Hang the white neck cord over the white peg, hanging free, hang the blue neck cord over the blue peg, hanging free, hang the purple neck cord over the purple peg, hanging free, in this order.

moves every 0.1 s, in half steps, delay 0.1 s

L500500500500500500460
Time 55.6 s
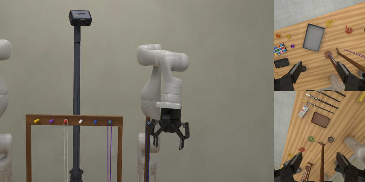C507 R357603650512599497453509588085e348521731 L533603645495599487403499525085e515523731

L495500496499504503460
L488498488500508507460
L477498481498514513460
L466496474496520521460
L460494472495524524473
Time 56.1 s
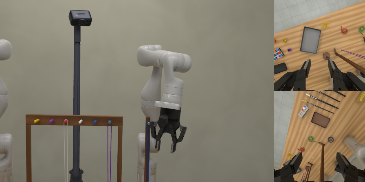C507 R357603650512599497453509588085e348521731 L529603642487598486406492534036e515523728

L459496478494526525500
L456496484492526526500
L455496487492526526500
L455498491494526525500
L456498496492526526500
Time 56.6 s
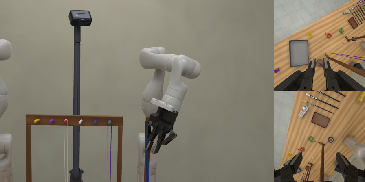C507 R357603650512599496453509588085e348521731 L517601636461591486421475557021e518525721

L453498500492526526500
L454496501491526524500
L454498504491526524500
L455498506491526524500
L453498507494528525500
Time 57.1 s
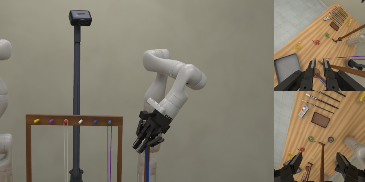C507 R357603650512599496453509588085e348521731 L503600637437577493448465578021e523528714

L455498506494526525500
L455498506491526524500
L454498508491528524500
L452498509491528524500
L455496510493526523500
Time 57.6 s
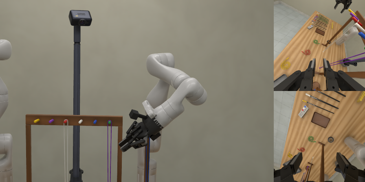C507 R357603650512599496453509588085e348521731 L489600639421561506479465591021e527531706

L455498510493526523500
L454498508491526524500
L453496511491528524500e501524458
L453496511493528523500
L454496513493526523500
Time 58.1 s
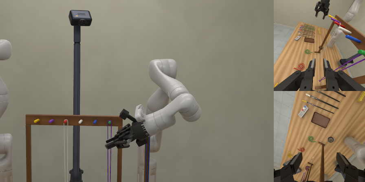C507 R357603650512599496453509588085e348521731 L478599641414546522508471595021e528536697

L453496514493526523500
L453494514493528523500e514528461
L452494517493528523500e521532460
L455490517491526524500e523532464
L454490520493526523500e523534464
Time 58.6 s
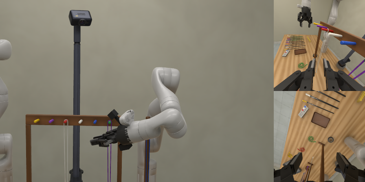C507 R357603650512599496453509588085e348521731 L464597645414530541538483591021e530544686

L457490521492524521500e514534464
L458486523492524521500e503532466
L466488520494520517500e500526472
L478494513497512511500e502520480
L488496507499506505500e504510491
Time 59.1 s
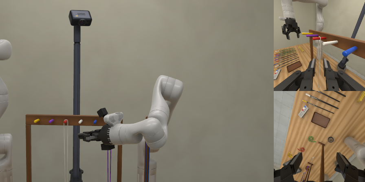C507 R357603650512599497453509588085e348521731 L453594651421518558559499581021e533553676

hold
L499500498500500500500
hold
hold
L499500503
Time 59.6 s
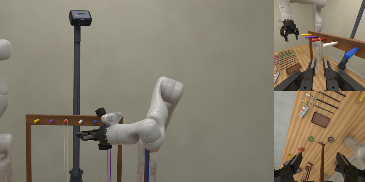C507 R357603650512599497453509588085e348521731 L452594651421517559560500580021e533553676

L491502508
L483502515
L470504527500502500500
L460508535
L457508537
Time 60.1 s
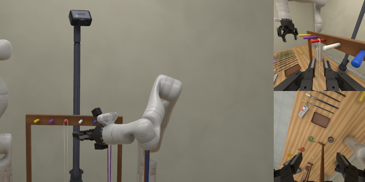C507 R357603650512599497453509588085e348521731 L447595656422517560561500579021e532552677

L463506531
L470506524
L478504518500500500479
L485504511
L491502505
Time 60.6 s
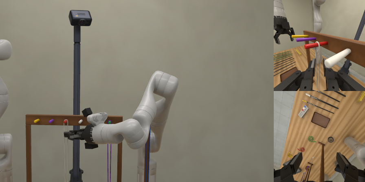C507 R357603650512599497453509588085e348521731 L438596663422517560561500579012e528548680

hold
hold
hold
hold
hold
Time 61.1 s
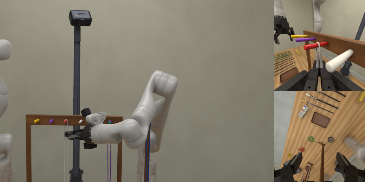C507 R357603650512599497453509588085e348521731 L438597663422517560561500579001e528548680

hold
hold
L502500499
L505496493
L509490481499498498500
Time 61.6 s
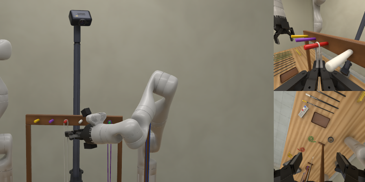C507 R357603650512599496453509588085e348521731 L438596663422517560561500579001e528548680

L517484467
L521478457499498498500
L520472458499498498500
L516460468498496497500
L510452478498494492500
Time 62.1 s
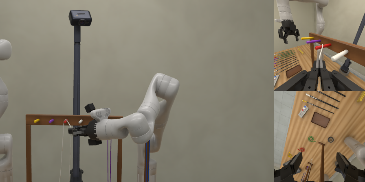C507 R357603650512599496453509588085e348521731 L443590654421520558559500581001e529550678

L506448490496492489500
L498454497494488485500
L495464496493484481500
L496472493491480477500
L495478496491480473500
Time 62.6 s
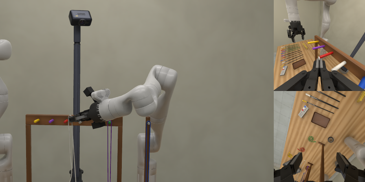C507 R357603650512599497453509588085e348521731 L443578650419537545547495588001e527540690

L498484497491480473500
L503490498489480474500
L510496497489478474500
L509496499491480473500
L511498498491480473500
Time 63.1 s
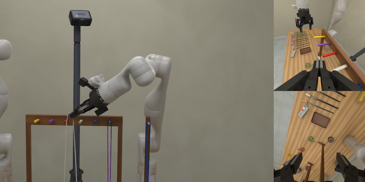C507 R357603650512599497453509588085e348521731 L444575650425560526528493596001e522531705

L511500498489480474500
L512500500491480473500
L513500499490478471500
L515498503489480474500
L518500508491484477500
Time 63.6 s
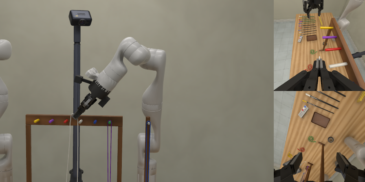C507 R357603650512599497453509588085e348521731 L448575650439579506507497600001e517526719

L520504507494488482500
L514502508496492489500
L507500505
hold
hold
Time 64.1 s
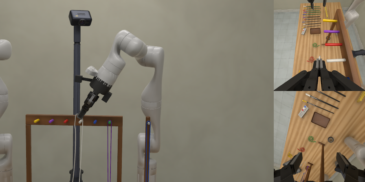C507 R357603650512599497453509588085e348521731 L451575651447585500500500600001e516524725

hold
hold
hold
hold
hold
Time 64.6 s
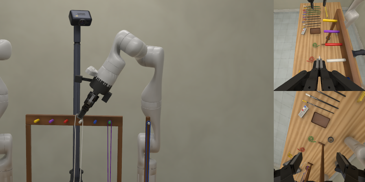C507 R357603650512599497453509588085e348521731 L451575651447585500500500600001e516524725

hold
hold
hold
hold
hold
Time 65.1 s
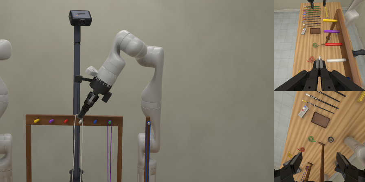C507 R357603650512599496453509588085e348521731 L451575651447585500500500600001e516524725

hold
hold
hold
hold
L500500507
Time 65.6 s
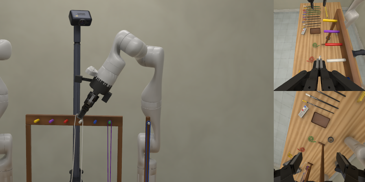C507 R357603650512599497453509588085e348521731 L451575651447585500500500600001e516524725

L499502514
L497502527
L498504536
L499504542
L506510538
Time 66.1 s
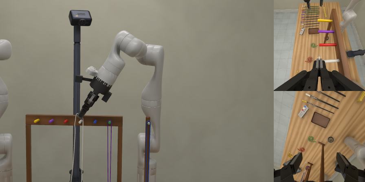C507 R357603650512599497453509588085e348521731 L451576659447585500500500600001e516523733

L512512532
L518516522
L517518513
L513518506500502500519
L506510503
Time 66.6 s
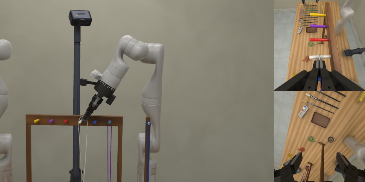C507 R357603650512599497453509588085e348521731 L454580665446584500500500600001e517522740

L504506502
L501504502
hold
hold
L500500500
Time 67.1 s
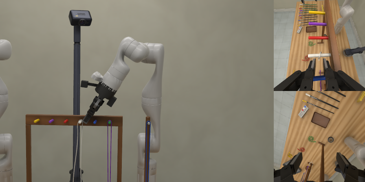C507 R357603650512599497453509588085e348521731 L455582665446584500501500600020e517522741

hold
hold
hold
hold
hold
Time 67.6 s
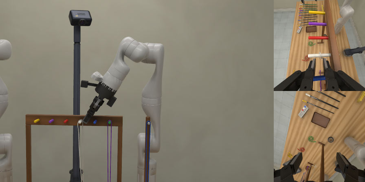C507 R357603650512599497453509588085e348521731 L455582665447585500501500600020e517522740

hold
hold
hold
hold
hold
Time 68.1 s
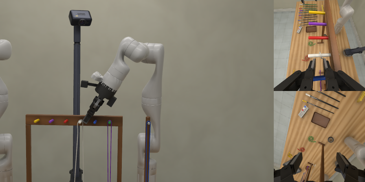C507 R357603650512599497453509588085e348521731 L455582665447585500501500600020e517522740

hold
hold
hold
hold
hold
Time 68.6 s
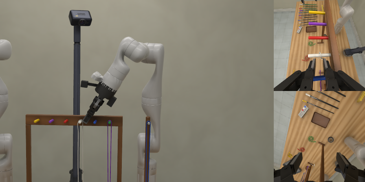C507 R357603650512599497453509588085e348521731 L455582665447585500501500600020e517522740

hold
hold
hold
hold
hold
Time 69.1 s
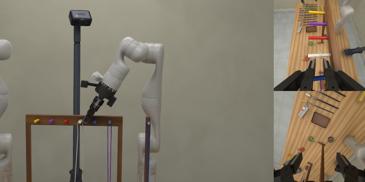C507 R357603650512599497453509588085e348521731 L455582665447585500501500600020e517522740

hold
hold
hold
hold
hold
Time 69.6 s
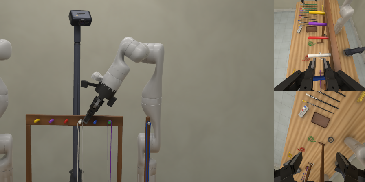C507 R357603650512599497453509588085e348521731 L455582665447585500501500600020e517522740

L507490496501500502500
L516480491
L533468478499500510500
L550460471498502517500
L573470462501500522500
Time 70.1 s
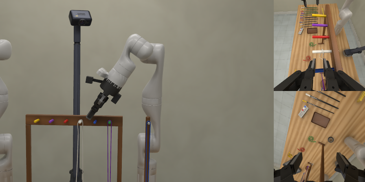C507 R357603650512599496453509588085e348521731 L460576662442582500501501600020e517522739

L586490461503502524500
L595508460503502524500
L594516466501502522500
L597524468501500522500
L598526473501500522500
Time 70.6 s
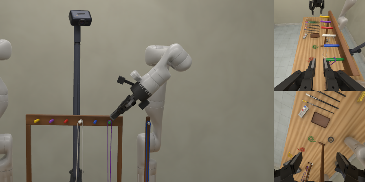C507 R357603650512599496453509588085e348521731 L485576652427568501502501600020e524524729

L598528477502500520500
L598528484502502520500
L597530499501502522500
L593530517503500524500
L583524539502500527500e578526494
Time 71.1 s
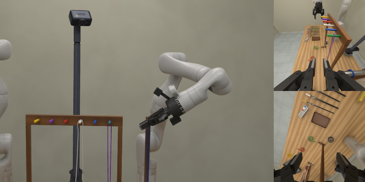C507 R357603650512599496453509588085e348521731 L515584650413549502502501600020e543531714

L573520557502502527500e586524519
L552512565501502522500e570516533
L534504561503502517500e553510539
L518500547502504511500e537506532
L510500529501502506500e521504520
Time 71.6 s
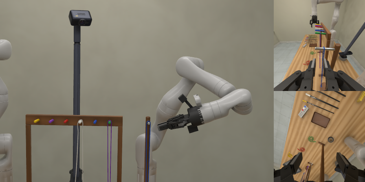C507 R357603650512599497453509588085e348521731 L528587665405532503503500600020e558535721

Le510502508
hold
L500500500
hold
L497502499
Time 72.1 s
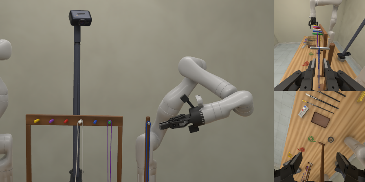C507 R357603650512599497453509588085e348521731 L528587667405531503503500600020e561535724

L490504499
L479506500500502500500e500498507
L469510502e501496513
L463512501e494494510
L466510501
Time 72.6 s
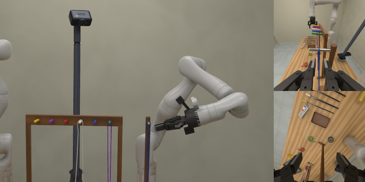C507 R357603650512599497453509588085e348521731 L523589667405531504504500600020e561535725

L473508502500500500480
L482506501
L489502502
L497500499
hold
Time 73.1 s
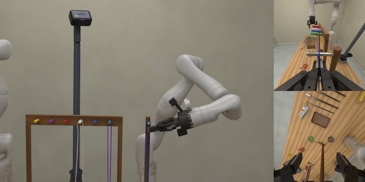C507 R357603650512599497453509588085e348521731 L517591667405530504504500600001e558533726

hold
hold
hold
hold
L510496494499500498500
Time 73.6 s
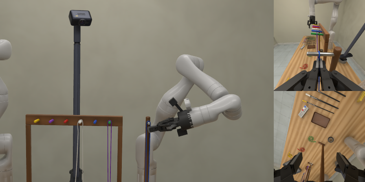C507 R357603650512599497453509588085e348521731 L517591667405531504504500600001e558533726

L518488487499500494500
L522474482499500487500
L520460479499500482500
L507450477499498475500
L488448472500498472500
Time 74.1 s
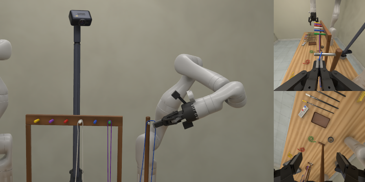C507 R357603650512599497453509588085e348521731 L522582662410544503504500600001e555532726

L467454464497500472500
L457470458498498473500
L438480462499498475500
L425492472499498478500
L414498483498498480500
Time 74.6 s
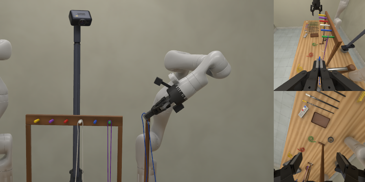C507 R357603650512599497453509588085e348521731 L511574653423563503503499600001e545529724

L407500492499498482500
L401500498499498482500
L401502498499498482500
L401500498497500483500
L407500499497500483500
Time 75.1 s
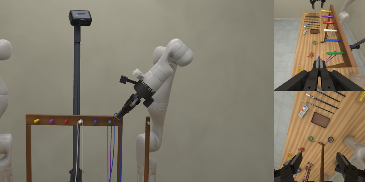C507 R357603650512599497453509588085e348521731 L484575651435576502502499600001e532525727

L416502503499498482500
L429504505499498482500
L451502508497498488500
L474502506498498492500
hold
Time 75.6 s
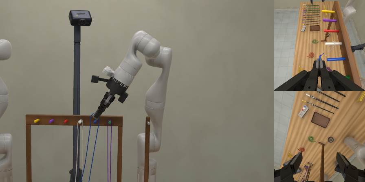C507 R357603650512599496453509588085e348521731 L465575652447585501501500600001e524524726

L498500501
hold
hold
hold
hold
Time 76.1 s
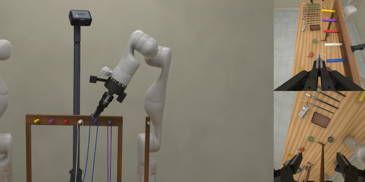C507 R357603650512599497453509588085e348521731 L465575652447585500501500600001e524524727

hold
hold
hold
hold
hold
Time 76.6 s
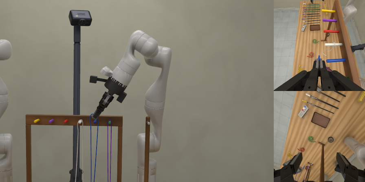C507 R357603650512599497453509588085e348521731 L465575652447585500501500600001e524524727

hold
hold
hold
hold
hold
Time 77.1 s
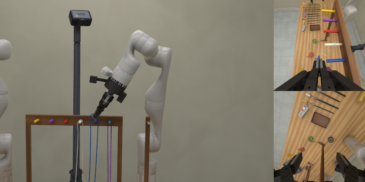C507 R357603650512599497453509588085e348521731 L465575652447585500501500600001e524524727

L500500507
L499502514
L499502526
L501504537
L501506541
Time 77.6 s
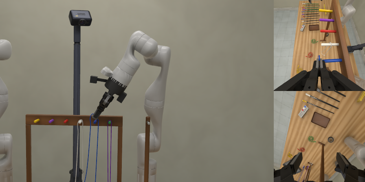C507 R357603650512599497453509588085e348521731 L465576656447585500501500600001e523523730

L506510538
L513512530
L518514522
L517518513
L511518507500500500519
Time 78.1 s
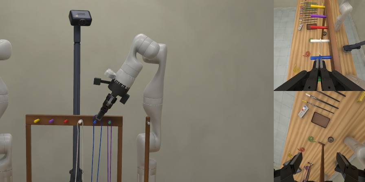C507 R357603650512599497453509588085e348521731 L468580665447585500500500600001e520522742

L506512503
L504506502
hold
hold
hold
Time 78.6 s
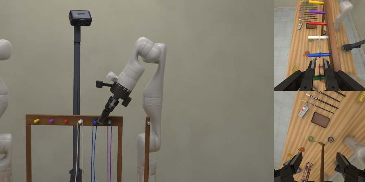C507 R357603650512599497453509588085e348521731 L469582666447585500500500600020e519522743

hold
hold
hold
hold
hold
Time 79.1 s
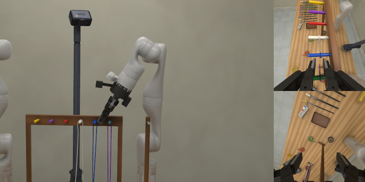C507 R357603650512599497453509588085e348521731 L469582666447585500500500600020e519522743

hold
hold
hold
hold
hold
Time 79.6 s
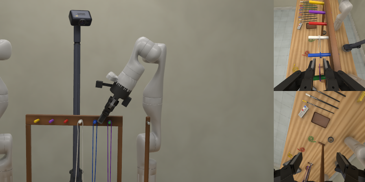C507 R357603650512599497453509588085e348521731 L469582666447585500500500600020e519522743

hold
hold
hold
hold
hold
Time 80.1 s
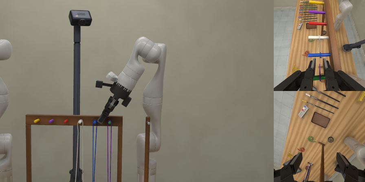C507 R357603650512599497453509588085e348521731 L469582666447585500500500600020e519522743

hold
L502494496
L507488491501502502500
L508484479502504508500
L507486468505508516500
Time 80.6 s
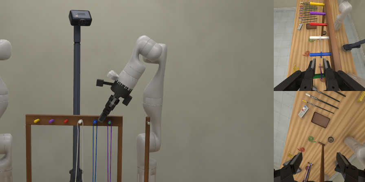C507 R357603650512599497453509588085e348521731 L470579663445583501502500600020e521522740

L503492459507510524500
L499502452507512528500
L502510452507514531500
L507516461508516533500
L515522470508516533500
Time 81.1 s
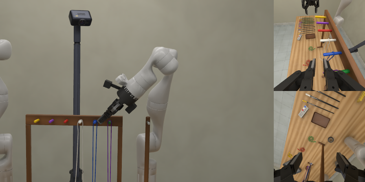C507 R357603650512599496453509588085e348521731 L471580651426566514515496599020e533527719

L518528480507514531500
L522532490508514530500
L527534498508516530500
L532534507508516530500
L532530516508516530500
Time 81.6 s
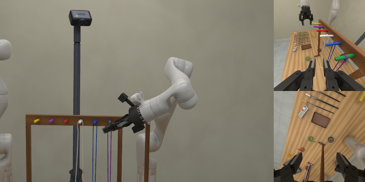C507 R357603650512599496453509588085e348521731 L477588649415544528529496596020e544536705

L532528523508514530500
L533522529508514530500
L535514535507514528500
L533510536508514525500e552542481
L523506528506510518500e547536489
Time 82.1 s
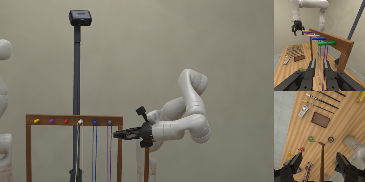C507 R357603650512599496453509588085e348521731 L487594657411516542542499591020e559547695

L517504518503506510500e533524497
hold
L502500503
hold
L500500500
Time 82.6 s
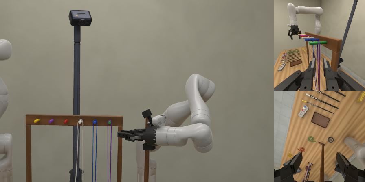C507 R357603650512599497453509588085e348521731 L490594661411509546546500589020e566552695

hold
L490502503501500502500
L481502511
L471502517
L467502519
L468502516
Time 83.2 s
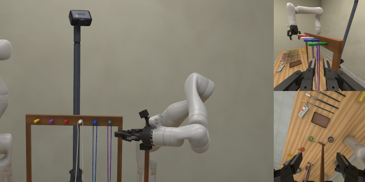C507 R357603650512599497453509588085e348521731 L486595663411508546546500589020e565551695

L475502512502500499480
L484502509
L493500504
hold
hold
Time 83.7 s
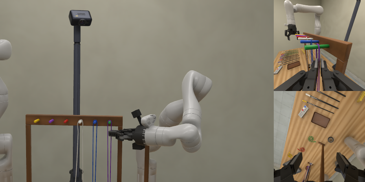C507 R357603650512599497453509588085e348521731 L480595666412508546546499589002e563549696

hold
hold
hold
hold
L505496493
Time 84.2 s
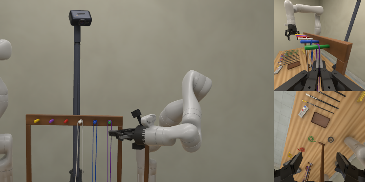C507 R357603650512599497453509588085e348521731 L480595666412508546546499589001e563549696

L509488483499498498500
L514478473
L519468466498498497500
L515458470497496495500
L508448482497494490500
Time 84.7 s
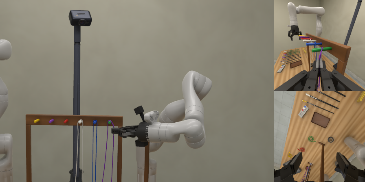C507 R357603650512599497453509588085e348521731 L483590660411511544545499589001e563549695

L497446488495492484500
L489452490495490480500
L476460484495488475500
L467470475493486472500
L451482476493486472500
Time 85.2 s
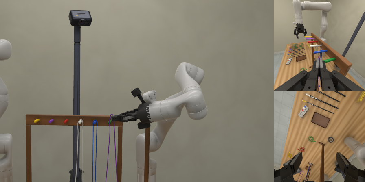C507 R357603650512599497453509588085e348521731 L482577655411528536536496593001e554540703

L436492477493486472500
L423496483491486473500
L413498491492486475500
L410502497493486476500
L410502497492486475500
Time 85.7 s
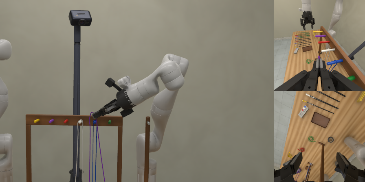C507 R357603650512599497453509588085e348521731 L461574650419555522522494597001e536531711

L410502497492486475500
L408500498492486475500
L408500498492486475500
L412500501490486476500
L424502501491486477500
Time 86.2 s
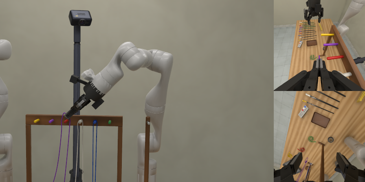C507 R357603650512599497453509588085e348521731 L438575649431572510510496599001e523528712

L438504504492488479500
L457506506495492484500
L478504506497494490500
L492504502
hold
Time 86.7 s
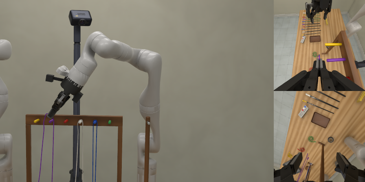C507 R357603650512599497453509588085e348521731 L424575650444583501501500600001e512528711

hold
hold
L500500500
hold
hold
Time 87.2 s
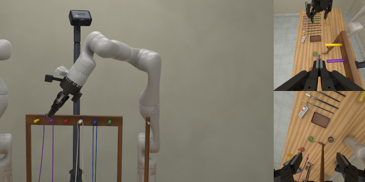C507 R357603650512599497453509588085e348521731 L423575650444583500500500600001e512528712

hold
hold
hold
hold
hold
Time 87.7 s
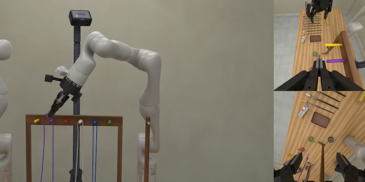C507 R357603650512599497453509588085e348521731 L423575650444583500500500600001e512528712

hold
hold
hold
L500500507
L500502516
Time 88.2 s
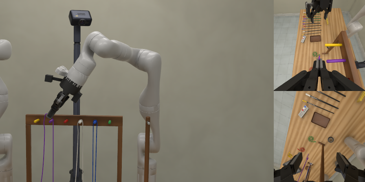C507 R357603650512599497453509588085e348521731 L423575650444583500500500600001e512528712

L500502528499500498500
L500504535
L501504541
L506510538
L511512531
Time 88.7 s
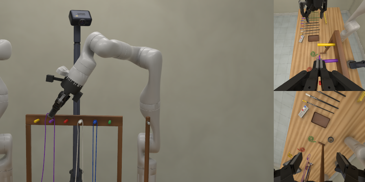C507 R357603650512599497453509588085e348521731 L423576658445583500500501600001e514526720

L516514523
L517518513
L512518509502500499519
L508512502
L503506501
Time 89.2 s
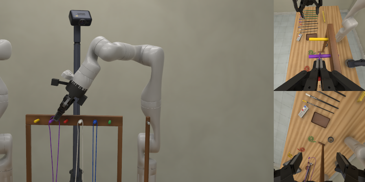C507 R357603650512599497453509588085e348521731 L427581664445583500500500600002e516524728

hold
L500502500
hold
hold
hold
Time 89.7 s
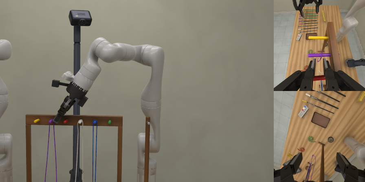C507 R357603650512599497453509588085e348521731 L427582664445584500500500600020e516524728

hold
L504494500
L510486497
L518474487
L525464479
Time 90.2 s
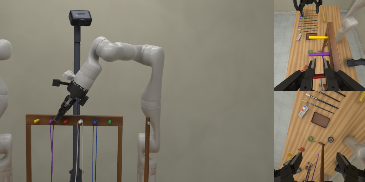C507 R357603650512599497453509588085e348521731 L428580663445584500500500600020e516524728

L529458467
L530458459500500500540
L529460455500500500540
L526464457501500502540
L517474467503500501540
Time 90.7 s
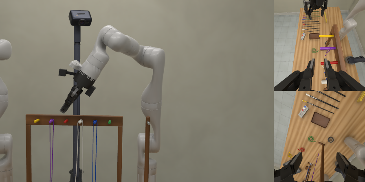C507 R357603650512599496453509588085e348521731 L436569654445583499500501600033e517525720

L512484477502500499532
hold
L501498497
hold
hold
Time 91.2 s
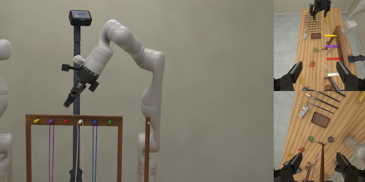C507 R357603650512599496453509588085e348521731 L439565649445583500500500600085e516527714

hold
hold
hold
hold
hold
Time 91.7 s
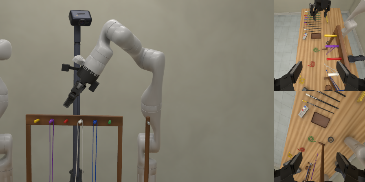C507 R357603650512599497453509588085e348521731 L439565649445583500500500600085e516527714

hold
hold
hold
hold
hold
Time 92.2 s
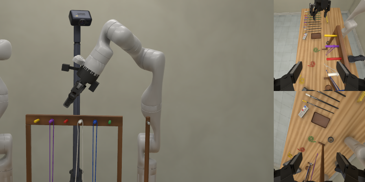C507 R357603650512599497453509588085e348521731 L439565649445583500500500600085e516527714

hold
hold
hold
hold
hold
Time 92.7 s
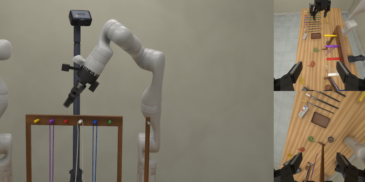C507 R357603650512599497453509588085e348521731 L439565649445583500500500600085e516527714

done
